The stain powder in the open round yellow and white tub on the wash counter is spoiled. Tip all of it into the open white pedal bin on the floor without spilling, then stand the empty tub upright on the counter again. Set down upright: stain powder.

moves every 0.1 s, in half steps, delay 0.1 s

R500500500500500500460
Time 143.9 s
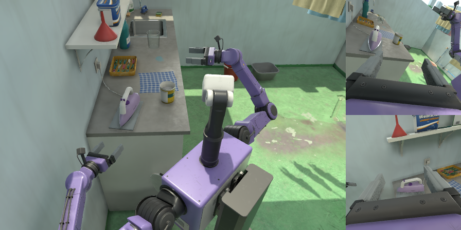C541 R522643535402507519519496598094e624701495 L439701435537507592591476465094e438693302

R490506508497502497460
R477518522493508493474
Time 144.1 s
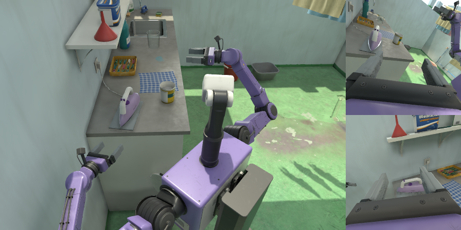C541 R522643535402507519519496598061e624701495 L439701435537507592591476465094e438693302

R460534542485514487500
R445548558481520480500
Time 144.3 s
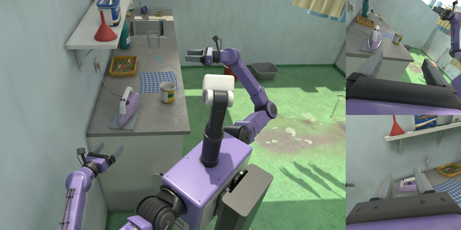C541 R520645537403510521521498598051e624700495 L439701435537507592591476465094e438693302

R439558567478524477500
R442562569476526476500
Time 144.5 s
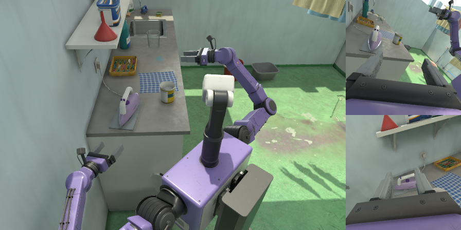C541 R515650543405518526527503596051e623696497 L439701435537507592591476465094e438693302

R450564570476526476500
R457566569475526474500
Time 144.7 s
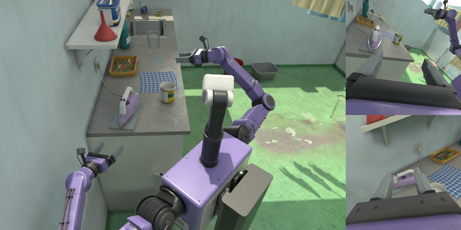C541 R510656549409527532535508593051e620692499 L439701435537507593591476465094e438693302

R461568567475528474500
R466570567476528476500
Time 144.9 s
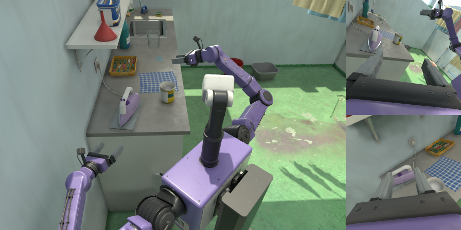C541 R506661555414537536543512590051e617687501 L439701435537507593591476465094e438693302

R473572565476528476500
R480574563476526476500
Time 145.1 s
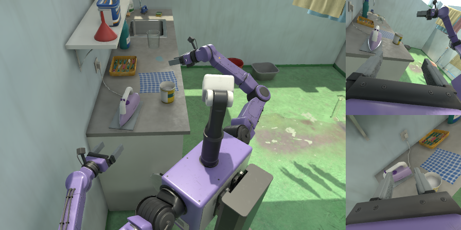C541 R502668561421546540551515585051e613682504 L439701435537507593591476465094e438693302

R487576561475526474500
R493578558475526474500
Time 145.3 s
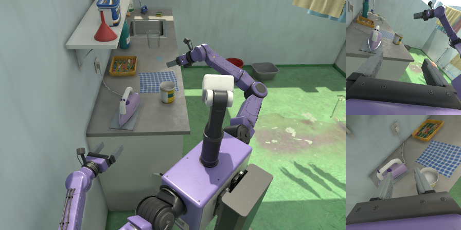C541 R501675567428555542559517579051e608679505 L439701435537507593591476465094e438693302

R499578558476526476500
R503578557476526476500
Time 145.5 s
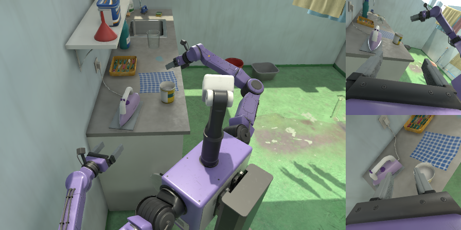C541 R500682572436564543566518573051e604675507 L439701435537507593591476465094e438693302

R511580556476526476500
R517580553476526476500
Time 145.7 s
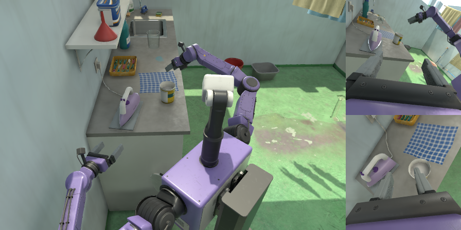C541 R500689577445572542573518566051e599673508 L439701435537507593591476465094e438693302

R525582553476526476500
R529584551476526476500
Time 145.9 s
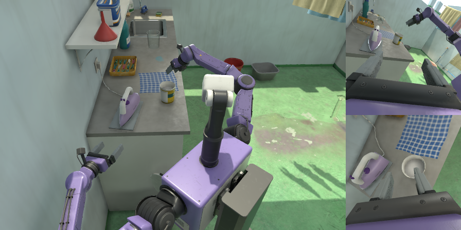C541 R502696582454579540580517558051e593671509 L439701435537507593591476465094e438693302

R532582548476526476500
R535576542478524477500
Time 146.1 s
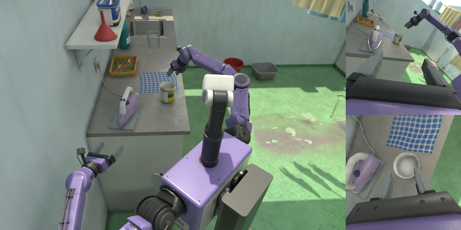C541 R505704587463585537585515550051e588670510 L439701435537507593591476465094e438693302

R533564535482520481500
R530552527487516485500
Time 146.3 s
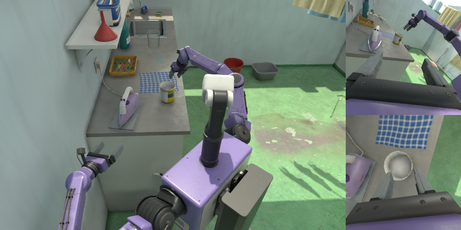C541 R508711591472590534589512543051e582670511 L439701435537507593591476465094e438693302

R521534519490510491500
R510518509
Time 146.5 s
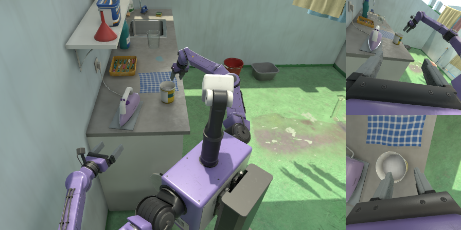C541 R510715593478592531592509538051e577671512 L439701435537507593591476465094e438693302

hold
hold
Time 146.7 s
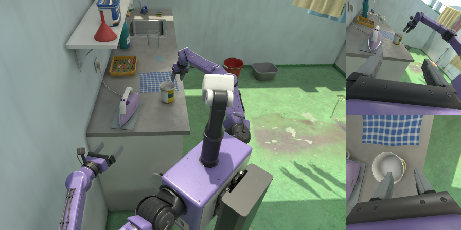C541 R511717594479593530592509537051e575672512 L439701435537507592591476465094e438693302

hold
R492520503503500500500
R483544509
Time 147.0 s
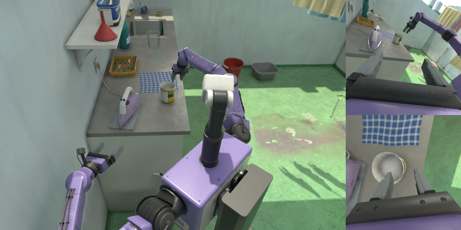C541 R511717594479593530592509537051e575672512 L439701435537507592591476465094e438693302

R477574520
R476588527
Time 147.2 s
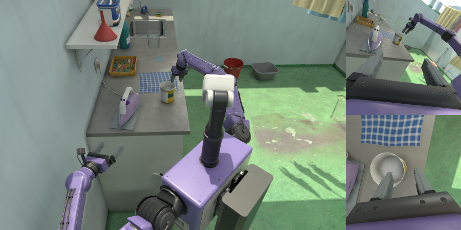C541 R509721595479593531592509537051e574673513 L439701435537507592591476465094e438693302

R481582526
R487562520500500500486
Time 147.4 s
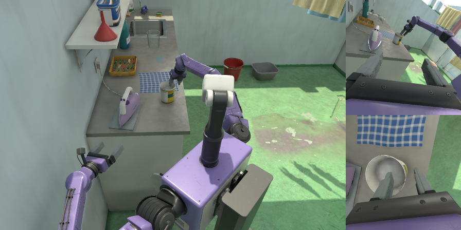C541 R507730597479593530592508537051e570677513 L439701435537507593591476465094e438693302

R494538513
R496524507
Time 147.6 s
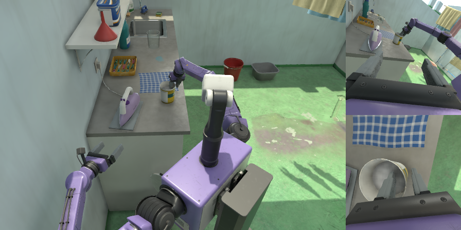C541 R506735599479593530592509537037e566680514 L439701435537507592591476465094e438693302

hold
hold
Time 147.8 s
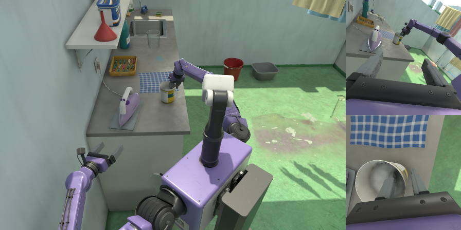C541 R506737600479593530592508537037e565682514 L439701435537507592591476465094e438693302

hold
R500500500500500500471
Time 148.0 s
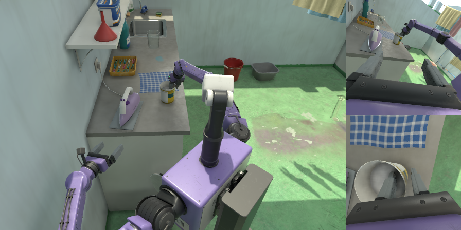C541 R505737600479593530592508537037e564682514 L439701435537507592591476465094e438693302

hold
hold
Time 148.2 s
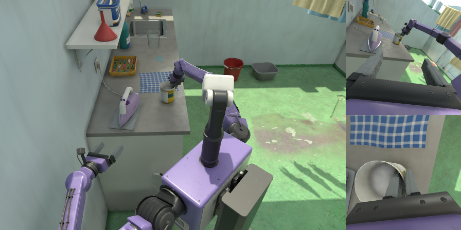C541 R506737600479593530592508537010e564682514 L439701435537507592591476465094e438693302

hold
R500498500
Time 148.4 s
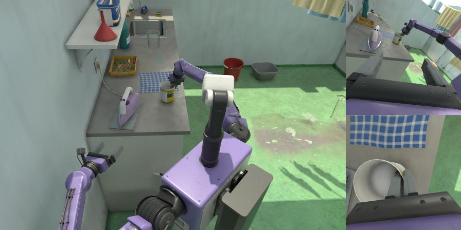C541 R505737600479593531592508537010e564682514 L439701435537507592591476465094e438693302

R500488500500500500497
R500474500
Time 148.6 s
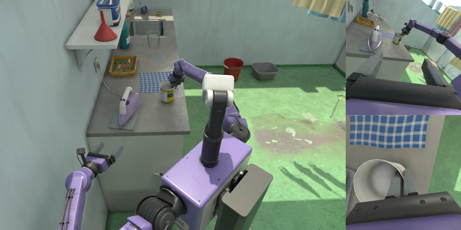C541 R505737600480593531592508537010e564682514 L439701435537507592591476465094e438693302

R499454499
R500444497
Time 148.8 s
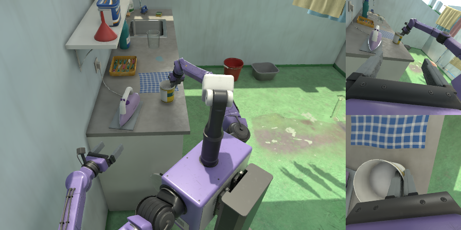C541 R505735600480593530592508537010e564682514 L439701435537507592591476465094e438693302

R500456497
hold
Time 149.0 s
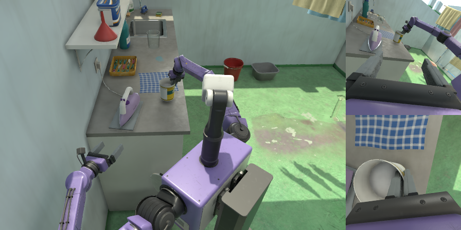C541 R505730600480593531592508537010e563680513 L439701435537507592591476465094e438693302

R500492500
hold
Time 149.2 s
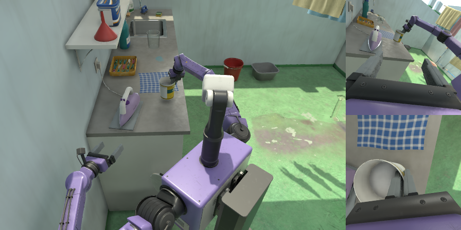C541 R505728600480593531592508537010e563679513 L439701435537507592591476465094e438693302

hold
R500496497500500503500
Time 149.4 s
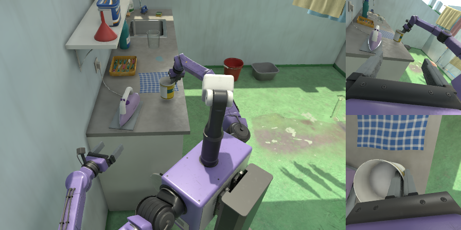C541 R505729600480593531592508537010e563679513 L439701435537507592591476465094e438693302

hold
R495496487500496503500
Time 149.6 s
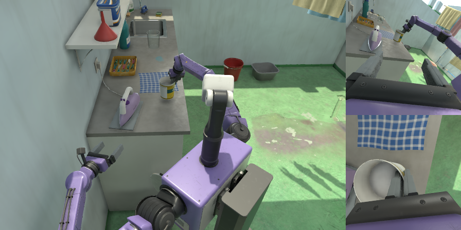C541 R505728600479593531592508537010e563679513 L439701435537507592591476465094e438693302

R482492470499490501500
R466488442499478501500
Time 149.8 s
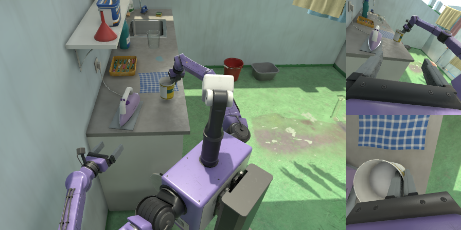C541 R505728599479593530592509539010e564679513 L439701435537507592591476465094e438693302

R450482412499468501500
R442478388500460503500
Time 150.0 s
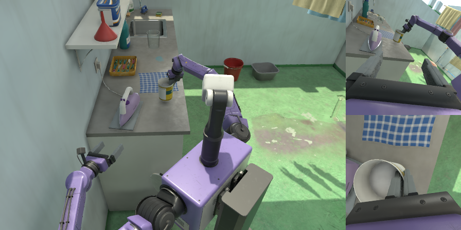C541 R501727594476593528589509545010e567677513 L439701435537507592591476465094e438693302

R439478377500456503500
R440482373499454501500
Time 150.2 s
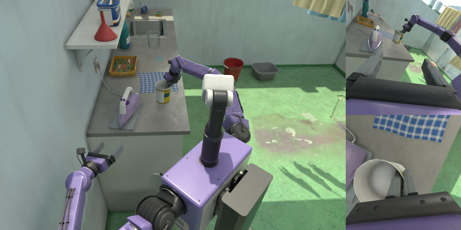C541 R496726583473593526582509556010e572675513 L439701435537507592591476465094e438693302

R443488372500452500500
R449492372500452500500
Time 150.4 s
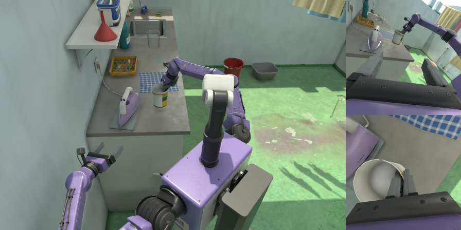C541 R491724572469593522574509567010e576673512 L439701435537507592591476465094e438693302

R453494371499452501500
R460498369499454501500
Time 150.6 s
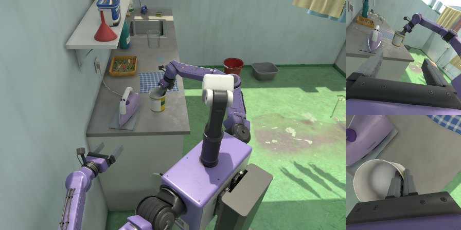C541 R486724561467593517563508577010e578672512 L439701435537507592591476465094e438693302

R464504367499454501500
R468512366499452501500
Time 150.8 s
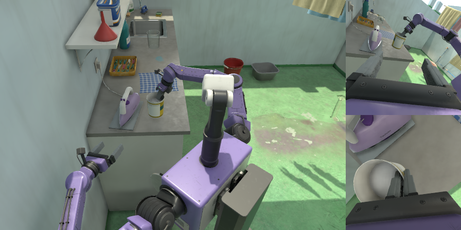C541 R483724549465593512551508585010e580672512 L439701435537507592591476465094e438693302

R471520365497452500500
R477526365499452499500
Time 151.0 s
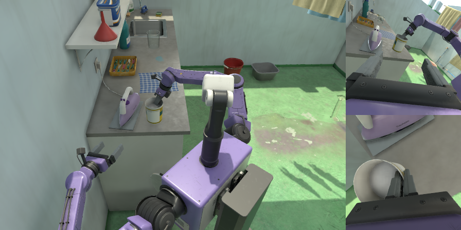C541 R480725537463593507538508592010e581672512 L439701435537507592591476465094e438693302

R482530365500454500500
R488530365499454501500
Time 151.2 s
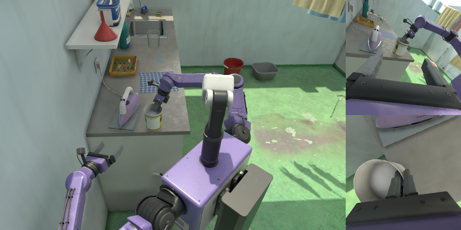C541 R478728525463593502524508597010e581672512 L439701435537507592591476465094e438693302

R493530364499454501500
R498526368497456500500
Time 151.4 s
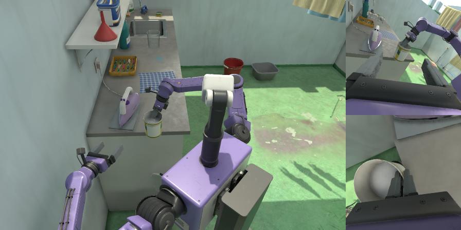C541 R477731513463593497511508599010e581672512 L439701435537507592591476465094e438693302

R503522375499458499500
R505514394499464499500
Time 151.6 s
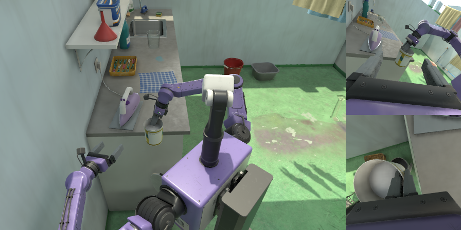C541 R477733502463593492497508600010e580672512 L439701435537507592591476465094e438693302

R506508413499472499500
R506502440497480500500
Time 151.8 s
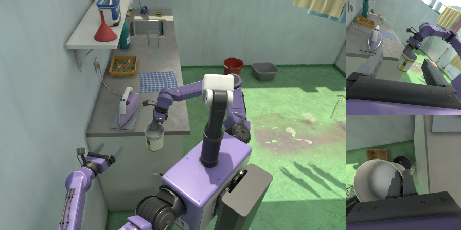C541 R477735492465593488486508599010e579672512 L439701435537507592591476465094e438693302

R504500469
R502498489
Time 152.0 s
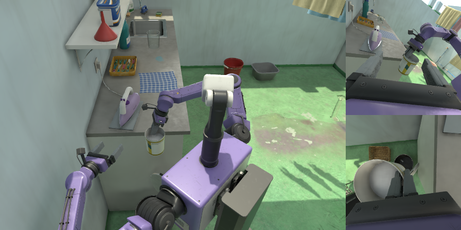C541 R478735487466593486481508598010e578672512 L439701435537507592591476465094e438693302

hold
hold
hold
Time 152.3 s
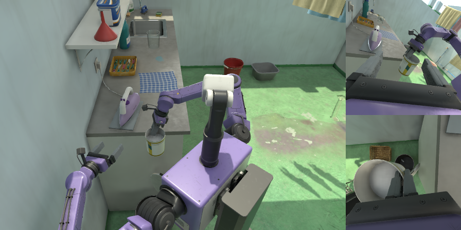C541 R478735487466593485480508598010e578672512 L439701435537507592591476465094e438693302

R500502500e499508501 L501502499
R501510501e499518501 L501512499e500514500
R501526501e500530500 L500528500e500528500
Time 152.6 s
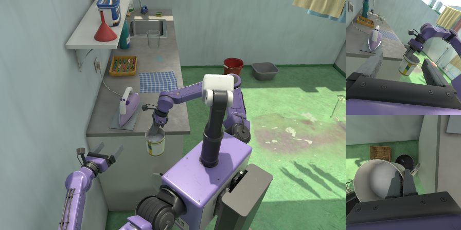C541 R478735486466593485480508598010e578672512 L439701435537507592591476465094e438693302

R501542499e500544500 L500542500e500542500
R501556499e499552501 L500556500e499548501
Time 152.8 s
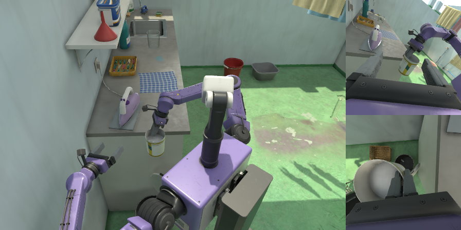C541 R478737487466593485480508598010e578675512 L439703435537507592591476465094e438695302

R501558499e499554501 L500560500e499548501
R500554500e499550501 L500556500e499548501
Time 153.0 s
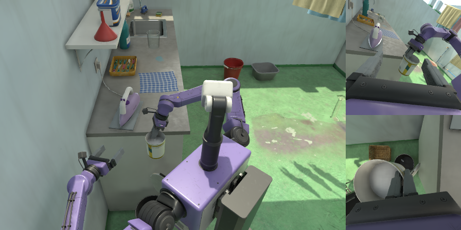C541 R478742487466593485480508598010e578679512 L439708435537507592591476465094e438700302

R500548500e500550500 L500550500e500548500
R501546499e500548500 L500548500e500548500
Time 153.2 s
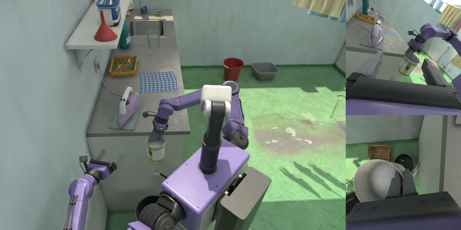C541 R478748487466593485480508598010e578684512 L439714435537507592591476465094e438704302

R501546499e500548500 L500548500e500548500
R501544499e500548500 L501548499e500548500
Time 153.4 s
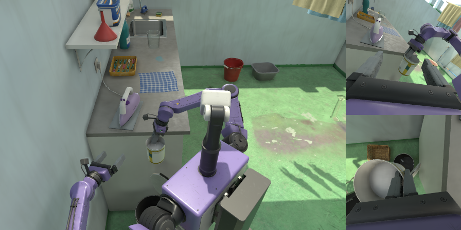C541 R478752487466593485480508598010e578688512 L439718435537507592591476465094e438708302

R500544500e500546500 L501546499e500546500
R500540500e500544500 L501542499e500544500
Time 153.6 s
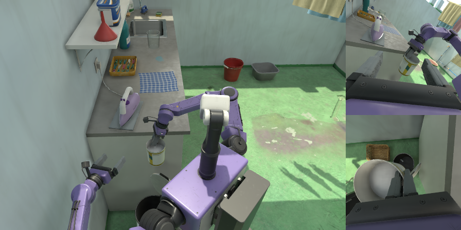C541 R478756486466593485480508598010e578693512 L439722435537507592591476465094e438713302

R500540500e500544500 L500542500e500542500
R501540499e500544500 L500542500e500544500
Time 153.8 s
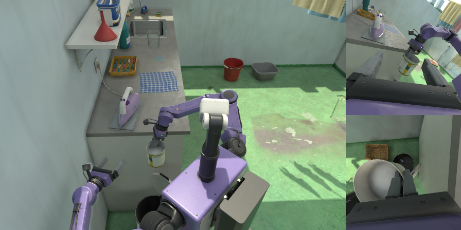C541 R478761487466593485480508598010e578697513 L439726435537507592591476465094e438717302

R501538499e501544499 L500540500e500546500
R501530499e501542499 L500532500e500548500
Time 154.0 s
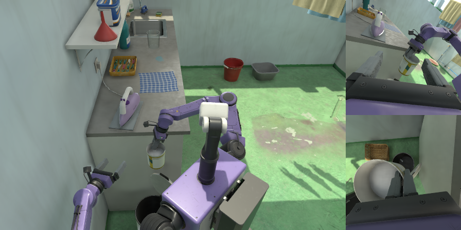C541 R478764487466593485480508598010e578701513 L439730435537507592591476465094e438720302

R500518500e501528499 L500518500
R500506500e500516500
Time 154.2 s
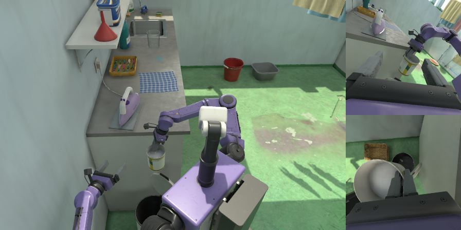C541 R478768486466593485480508598010e578704512 L439734435537507592591476465094e438725302

Re500502500 L501500499
hold
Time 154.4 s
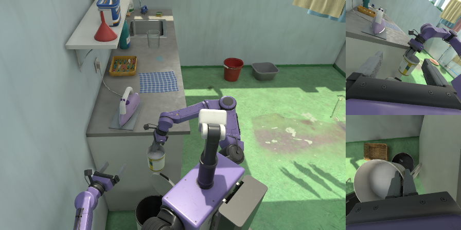C541 R478768487466593485480508598010e578706512 L439734435537507592591476465094e438727302

hold
hold
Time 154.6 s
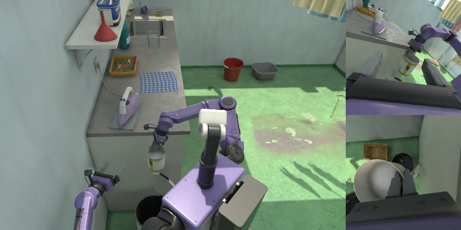C541 R478768487466593485480508598010e578706512 L439734435537507592591476465094e438727302

R500494503507498501500
R496490504517498502500
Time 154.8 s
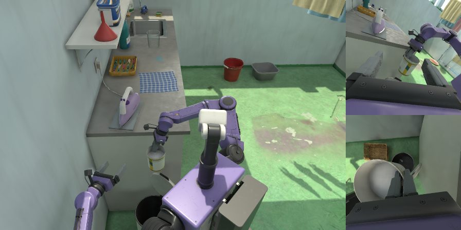C541 R478769487466593485480508598010e578706512 L439734435537507592591476465094e438727302

R489494506527494506500
R480504507534488510500
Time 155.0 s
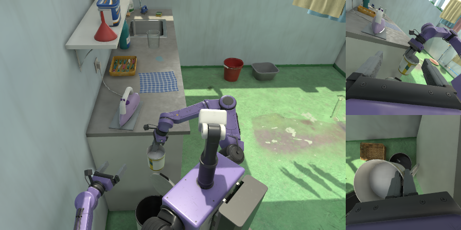C541 R477768487465593491479502598010e578705512 L439734435537507592591476465094e438727302

R472522507537482512500
R468534506536478514500
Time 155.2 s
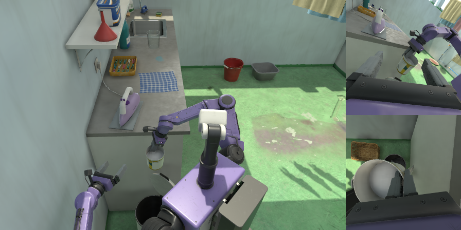C541 R475769488462593500475490596010e576703511 L439734435537507592591476465094e438727302

R463548502535476512500
R460558499535474512500
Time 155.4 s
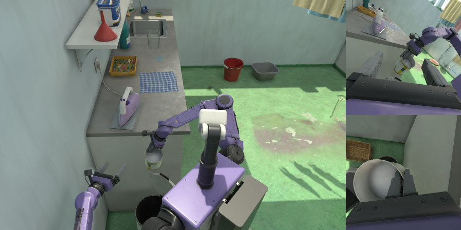C541 R472772488458590508469478592010e573702511 L439735435537507592591476465094e438727302

R459570495533472511500
R459576492533470511500
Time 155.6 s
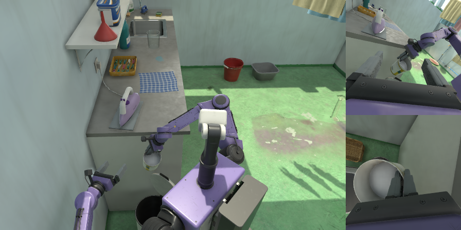C541 R468778488454587514463466587010e569702511 L439734435537507592591476465094e438727302

R460584491533470511500
R460588488533470511500
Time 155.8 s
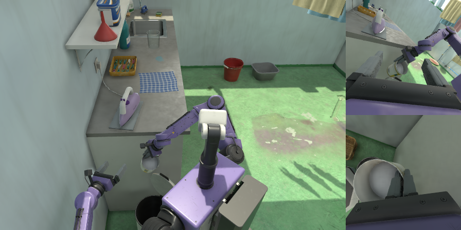C541 R465785488449584519457456579010e563704511 L439735435537507592591476465094e438727302

R461592483532470513500
R461596481532470513500
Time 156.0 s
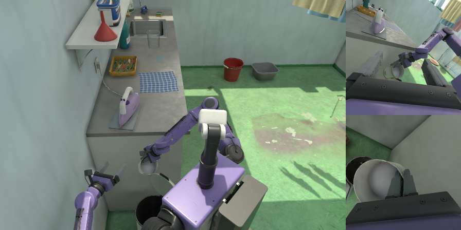C541 R461793487444580522452447569010e557707510 L439735435537507592591476465094e438727302

R464600481532470513500e437574492
R465604479533470511500e439586487
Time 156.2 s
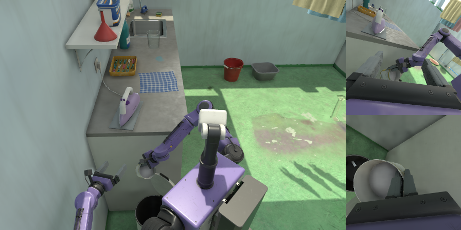C541 R457802485439575525448438559010e551712510 L439735435537507592591476465094e438727302

R469606477535472512500e438590482
R472608474535474515500
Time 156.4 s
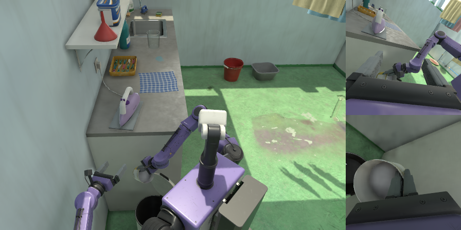C541 R454811484434570526446431547010e545719509 L439735435537507593591476465094e438727302

R478610474535476515500
R482610473536478517500
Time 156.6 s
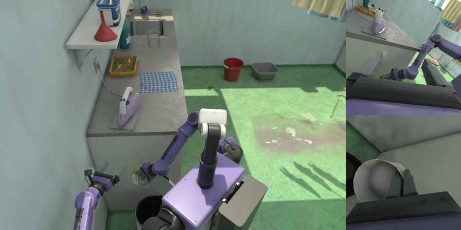C541 R451821481428564528446424535010e540727507 L439735435537507592591476465094e438726302

R489610474538480518500
R496608472539482519500
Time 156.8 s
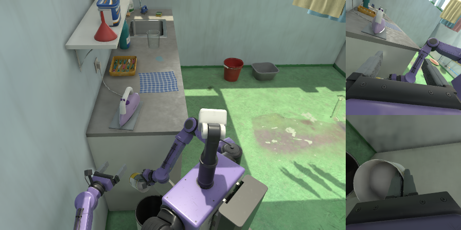C541 R449831479423557530448418522010e535736503 L439735435537507593591476465094e438726302

R504600471538488521500
R511588473538492521500
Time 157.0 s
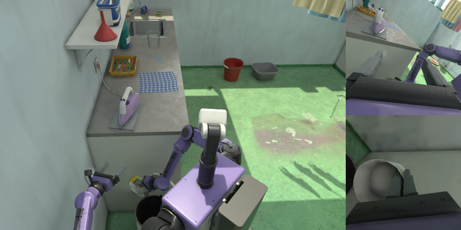C541 R449841477418548532453412510010e531746498 L439735435537507592591476465094e438726302

R517570475535496521500
R520552478534496522500
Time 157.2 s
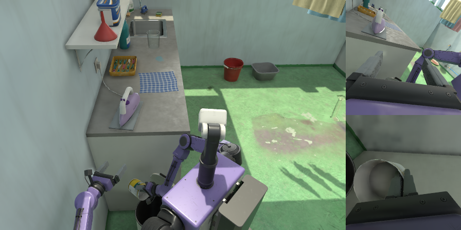C541 R450848474414538535458409498010e529755491 L439735435537507592591476465094e438726302

R520534481529498521500
R519518482528498520500
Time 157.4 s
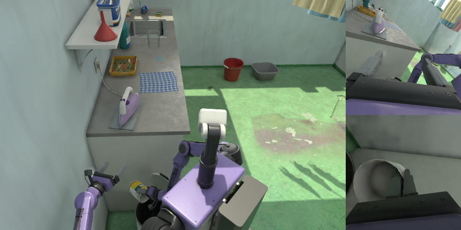C541 R451853472412529537465407489010e528763485 L439735435537507592591476465094e438726302

R519504485524500519500
R518492486521500519500
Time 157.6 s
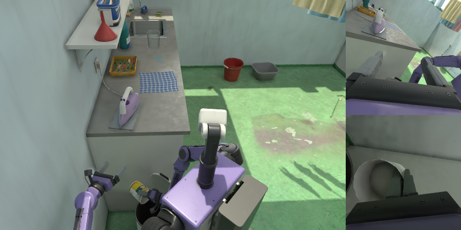C541 R453854471410520538471406481010e528768480 L439735435537507592591476465094e438726302

R516486488521500519500
R515482489521500519500
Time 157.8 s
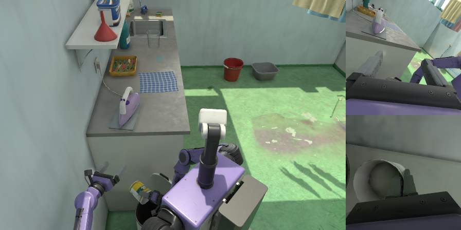C541 R455854470409513539476406475010e528771477 L439735435537507592591476465094e438726302

R515478489521500519500
R516478488518500519500
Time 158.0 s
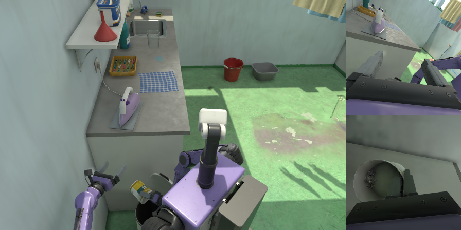C541 R456852469408505540482407469010e528773475 L439735435537507592591476465094e438726302

R516480488517500520500
R516482488517500520500e509526478
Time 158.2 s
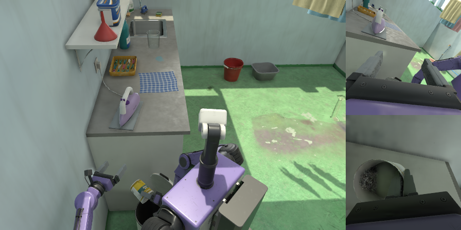C541 R457850468408498540487407465010e529774473 L439735435537507592591476465094e438726302

R516482488518500519500e512526478
R518484489518500519500e512526475
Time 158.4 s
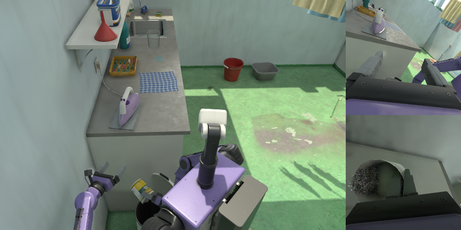C541 R459849467409490539493409460010e529776471 L439735435537507592591476465094e438727302

R516486488518498519500
R516490488517498520500
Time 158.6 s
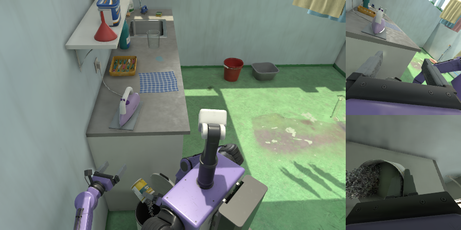C541 R460847466409483539498411455010e530778469 L439735435537507592591476465094e438727302

R515492487517500520500
R516496488518500519500
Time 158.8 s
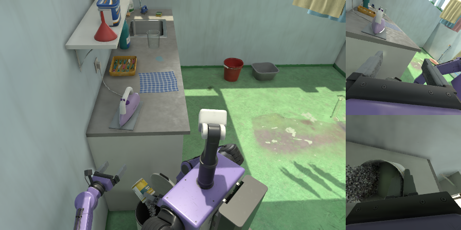C541 R462846465410475537504413451010e531781466 L439735435537507592591476465094e438727302

R515498487516500518500
R515500489513500515500
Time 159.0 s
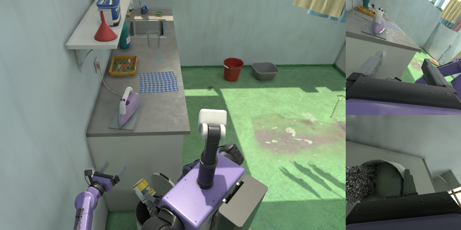C541 R463846463412468535509416446010e533784462 L439735435537507592591476465094e438727302

hold
hold
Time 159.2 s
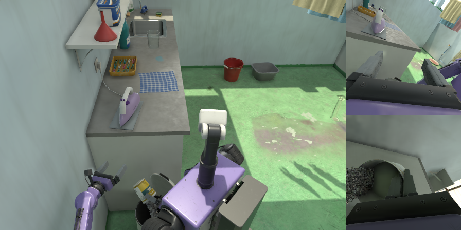C541 R464846462414463534513419443010e536787457 L439735435537507592591476465094e438727302

hold
hold
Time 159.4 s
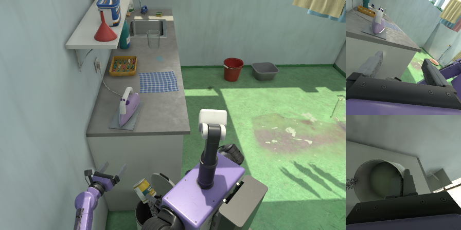C541 R465846462414462534513419442009e537788456 L439735435537507592591476465094e438727302

hold
hold
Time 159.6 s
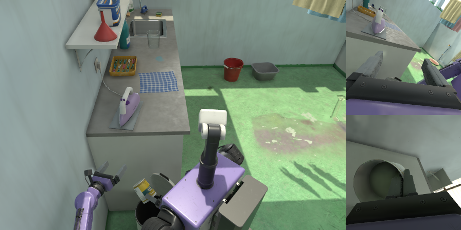C541 R465846462414462534513419442009e537788456 L439735435537507592591476465094e438727302

hold
hold
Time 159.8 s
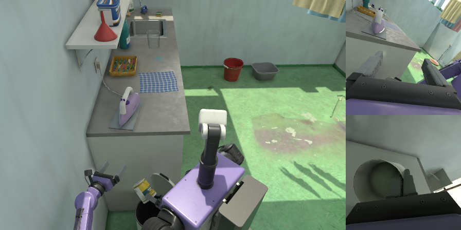C541 R465846462414462534513419442009e537788456 L439735435537507592591476465094e438727302

hold
hold
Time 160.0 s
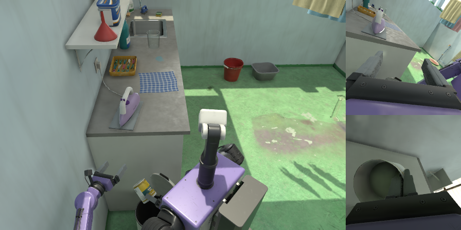C541 R465846462414462534513419442009e537788456 L439735435537507592591476465094e438727302

hold
hold
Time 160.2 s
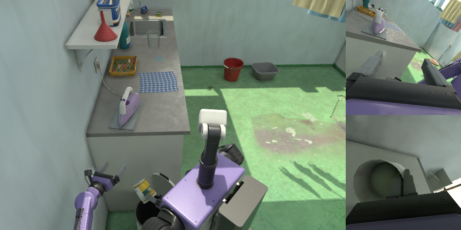C541 R465846462414462534513419442009e537788456 L439735435537507592591476465094e438727302

R493492496497500497500
R485480492493498496500
R474462490483498492500
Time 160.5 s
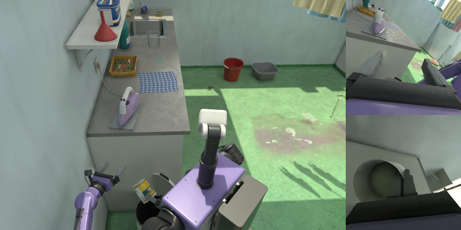C541 R464846462414463534513419443009e536787457 L439735435537507592591476465094e438727302

R465448488475498488500
R457430485468500487500
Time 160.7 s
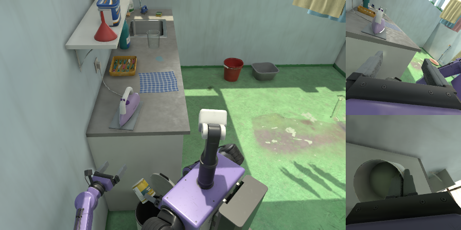C541 R462843461413466535511416446009e532783461 L439735435537507592591476465094e438727302

R454416485464500486500
R455408487460502485500
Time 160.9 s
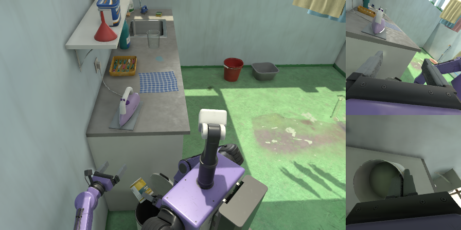C541 R459838460411473538507411455009e526775467 L439735435537507592591476465094e438727302

R461402492457502485500e472398572
R466400496455504487500
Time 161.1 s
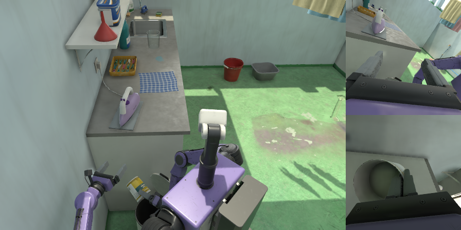C541 R455830459411483541502406466009e521766474 L439735435537507592591476465094e438727302

R472398501456506489500
R479396505457508491500
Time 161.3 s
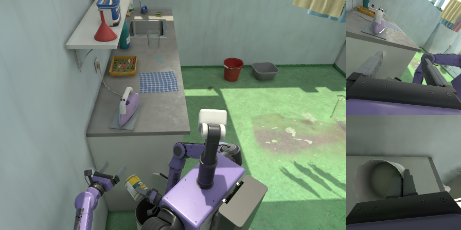C541 R451821459410493544497402480009e520757480 L439735435537507592591476465094e438727302

R485396511457510491500
R490396517457510491500
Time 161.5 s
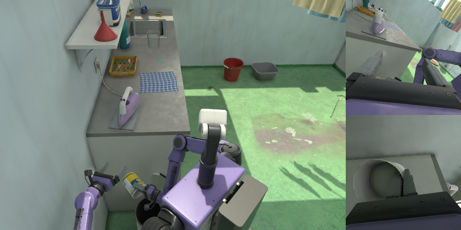C541 R449811459412503547493400493009e520749486 L439735435537507592591476465094e438727302

R495396523456512492500e548436566
R501396525457514494500e555446561
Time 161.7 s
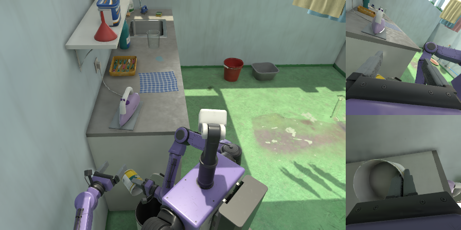C541 R448802460413513548490401507009e523741492 L439735435537507592591476465094e438727302

R506398529459516495500
R510398533459518495500
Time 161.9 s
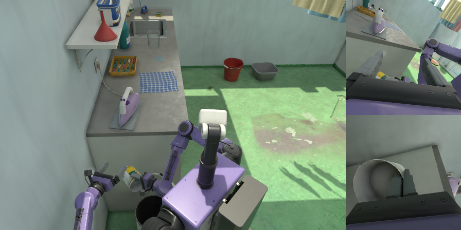C541 R448793463416522550488403522009e528736498 L439735435537507592591476465094e438727302

R515400538459518495500
R522402541459520495500
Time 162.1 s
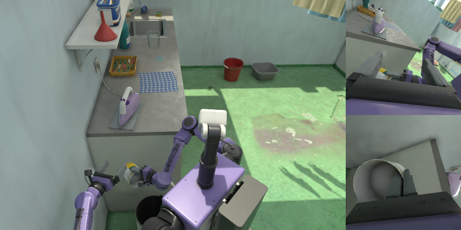C541 R449784465419530551487407535009e533732502 L439735435537507592591476465094e438727302

R525404544460522496500
R528406547462522498500
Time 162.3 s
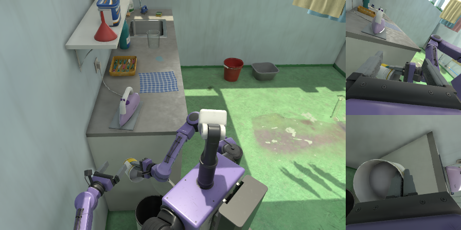C541 R451775469423538551488413547009e539728506 L439735435537507592591476465094e438727302

R531408549462524498500e565478527
R534410552462526498500e565480524
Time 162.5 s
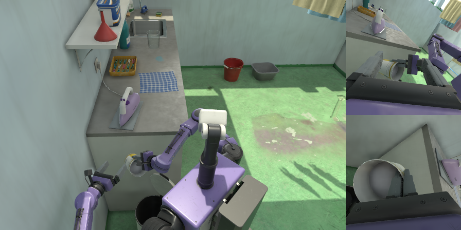C541 R453766473427545551491419559009e545725509 L439734435537507592591476465094e438727302

R537412555462526498500e559482518 Le499498501
R541414556462526498500
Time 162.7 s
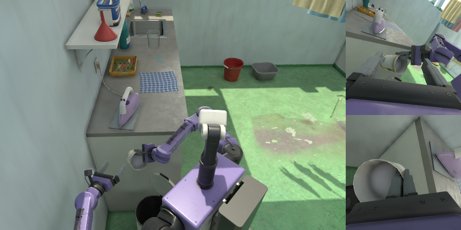C541 R456758478431552550495427569009e551723511 L439735435537507592591476465094e438727302

R542416557463528499500
R545422560463530499500
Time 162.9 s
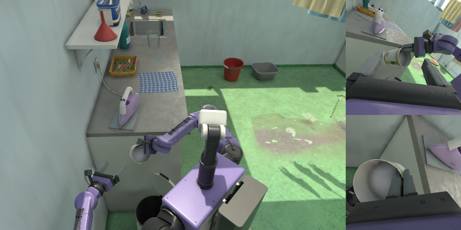C541 R459750483436559549500436577009e556721513 L439734435537507592591476465094e438727302

R545424563463530499500
R547428564465530500500
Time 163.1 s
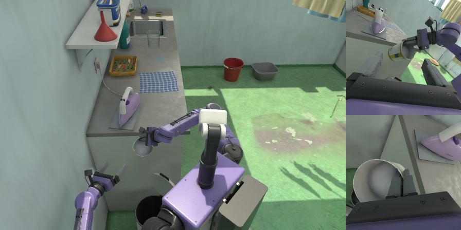C541 R463743488440565547507446584009e561719514 L439735435537507592591476465094e438727302

R547430567466530499500
R550434570466532499500
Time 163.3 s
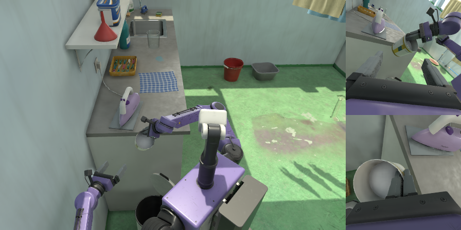C541 R468736494445570545515456588009e566718514 L439735435537507592591476465094e438727302

R550436570466532499500
R552442571467534500500e531488499
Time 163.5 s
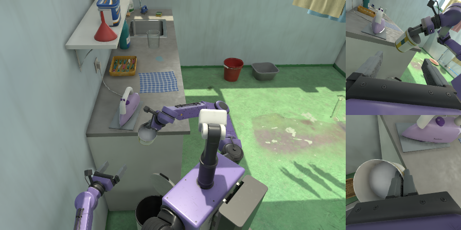C541 R472730500449575542524465591009e570716514 L439735435537507592591476465094e438727302

R550446573469534499500
R552452577469534499500
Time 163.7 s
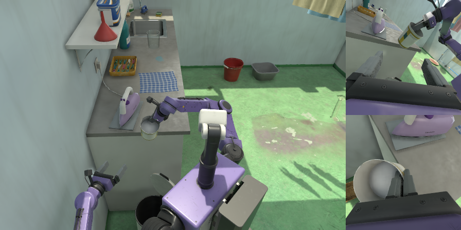C541 R477724506454580539533475591009e573715514 L439735435537507592591476465094e438727302

R550456578470534500500
R551460581470536500500
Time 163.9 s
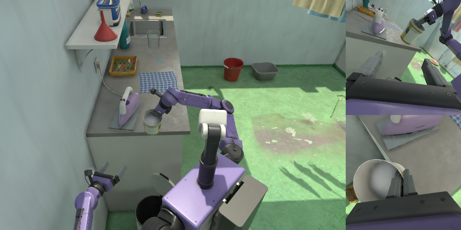C541 R481720513458584535542484589009e576713514 L439735435537507592591476465094e438727302

R549466583472536499500
R548472587472538499500
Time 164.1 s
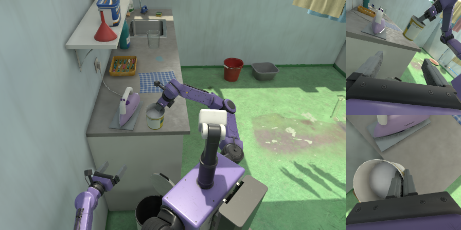C541 R486716521461587532552492585009e578712514 L439735435537507592591476465094e438727302

R545476590473538500500
R544482597477540501500
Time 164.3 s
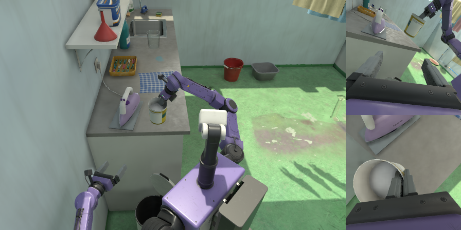C541 R490714528465590528561499579009e579710513 L439734435537507592591476465094e438727302

R543488604482540499500
R544496615489542501500
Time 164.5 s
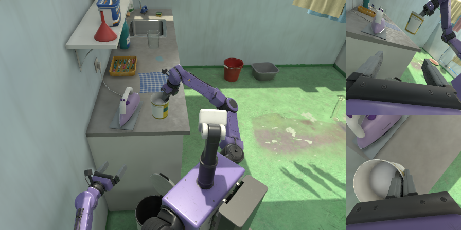C541 R494712537468592524571506571009e580709513 L439735435537507592591476465094e438727302

R541504624494544500500e483498501
R537516628500546500500
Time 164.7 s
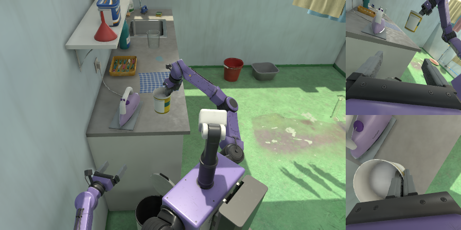C541 R498711547472593523579509561009e579708513 L439734435537507592591476465094e438727302

R533526630501546499500
R526538629503544500500
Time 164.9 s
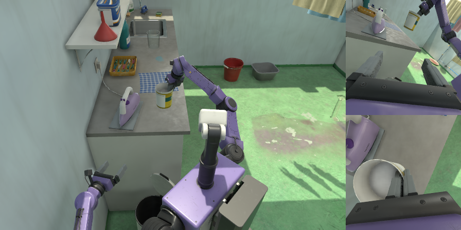C541 R501712558475593526587510549009e577708513 L439734435537507593591476465094e438727302

R523546626503542500500 L500500500
R516556622503542500500
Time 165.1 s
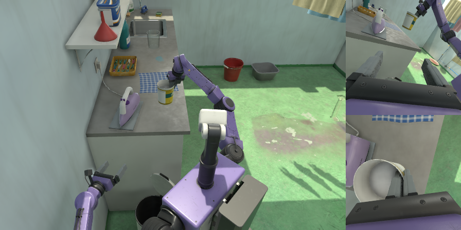C541 R504715570479593529593509536009e574708513 L439735435537507593591476465094e438727302

R511560616503540500500
R507562596504532498500
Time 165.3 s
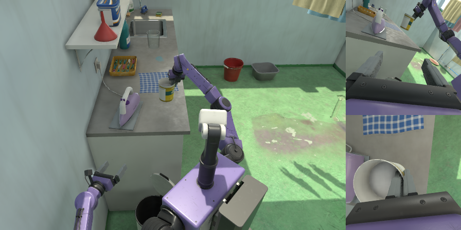C541 R506720581483593532597510524009e568708513 L439734435537507593591476465094e438727302

R503558571504524498500
R502552542
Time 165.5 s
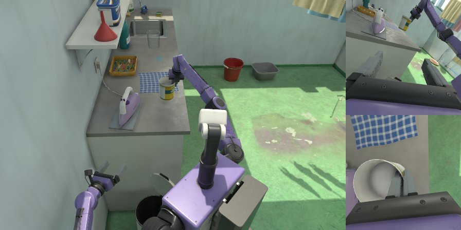C541 R507725591487593533599509513009e561708512 L439735435537507593591476465094e438727302

R500548521
R498540509
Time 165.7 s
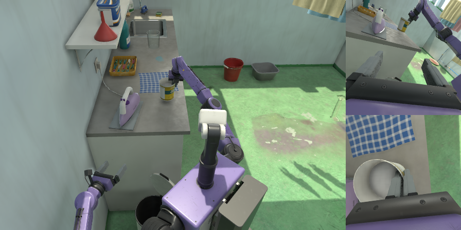C541 R507730595489593535599509508009e556709511 L439735435537507593591476465094e438727302

R499532504
R499522501500500500500
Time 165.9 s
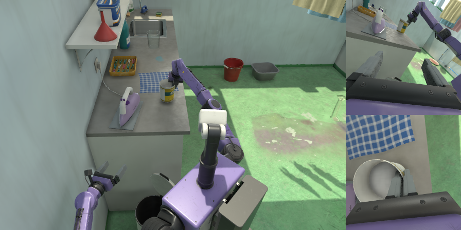C541 R507734596489593535599509507009e558711512 L439735435537507592591476465094e438727302

R499512499
hold
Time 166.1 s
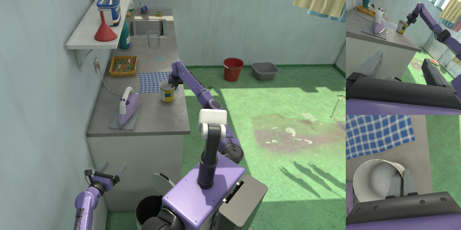C541 R507737596489593535599509507009e559713512 L439735435537507592591476465094e438727302

R500502500
hold
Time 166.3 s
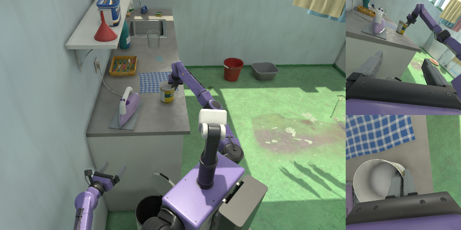C541 R507737596489593535599509507009e559713512 L439735435537507592591476465094e438727302

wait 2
R500500500500500500527
hold
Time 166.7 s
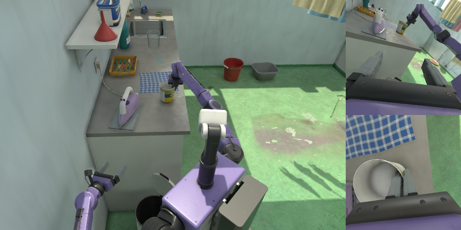C541 R507737596489593535599509507009e559713512 L439735435537507592591476465094e438727302

hold
hold
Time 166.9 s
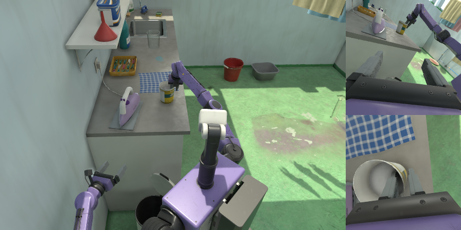C541 R507737596489593535599509507036e559713512 L439735435537507592591476465094e438727302

R501490496500500500510
R504474490
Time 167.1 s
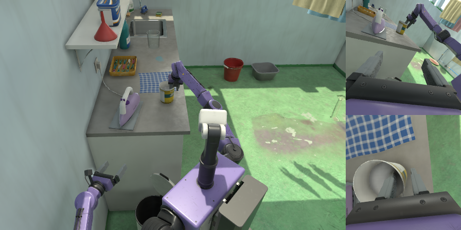C541 R507737596489593535599509507036e559713512 L439735435537507592591476465094e438727302

R506450478500500500510
R511424467
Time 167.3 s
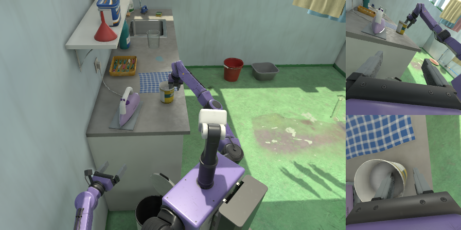C541 R507736596489593535599509507046e559712512 L439735435537507592591476465094e438727302

R513406455500500500504
R517400448
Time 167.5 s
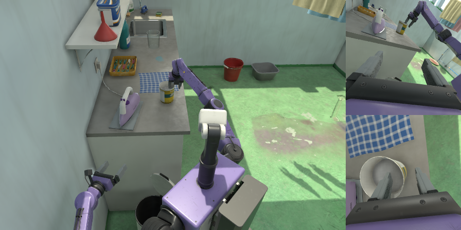C541 R508730593489593535599509507056e561710512 L439735435537507592591476465094e438727302

R523408439
R526418429
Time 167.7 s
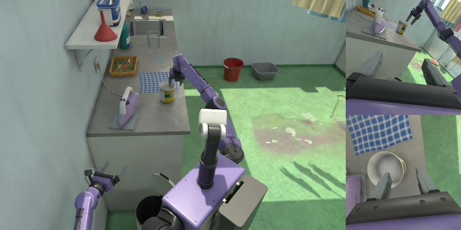C541 R509721589489593536599509507060e564706512 L439735435537507592591476465094e438727302

R531438428
R528462434e557500500
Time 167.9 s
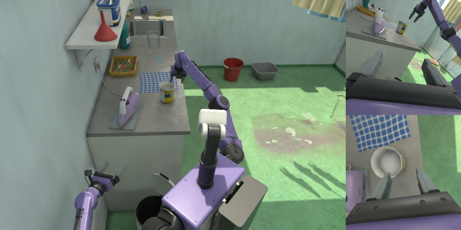C541 R511713583489593536599509507060e568703511 L439735435537507592591476465094e438727302

R522484449
hold
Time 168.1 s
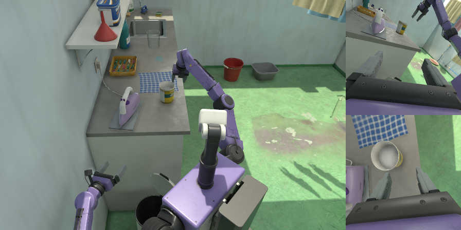C541 R514708576489593536599509507060e574703511 L439734435537507592591476465094e438727302

R504502490
hold
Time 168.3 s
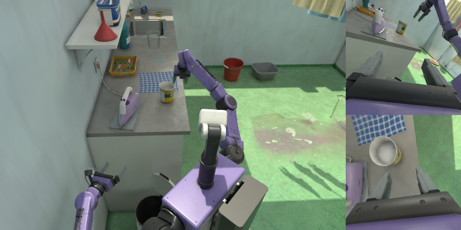C541 R515708573489593536599509507060e577703511 L439734435537507592591476465094e438727302

hold
hold
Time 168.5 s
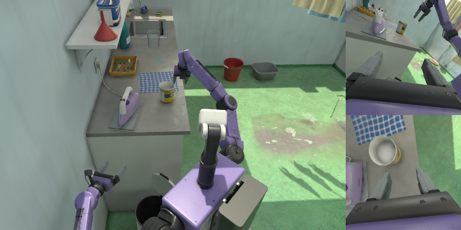C541 R515708573489593535599509507060e577704511 L439735435537507592591476465094e438727302

hold
hold
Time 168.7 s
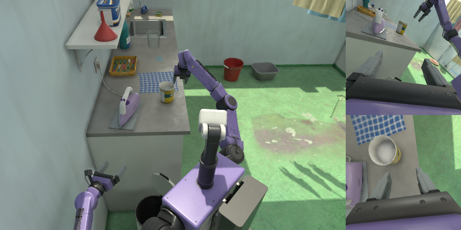C541 R515708573489593535599509507060e577704512 L439734435537507592591476465094e438727302

hold
hold
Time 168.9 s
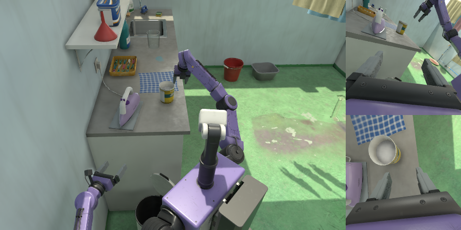C541 R515708573489593535599509507060e577704511 L439735435537507592591476465094e438727302

hold
hold
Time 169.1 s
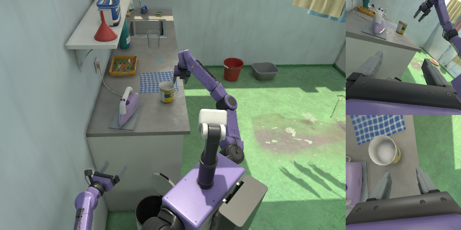C541 R515708573489593535599508507060e577704511 L439735435537507592591476465094e438727302

done
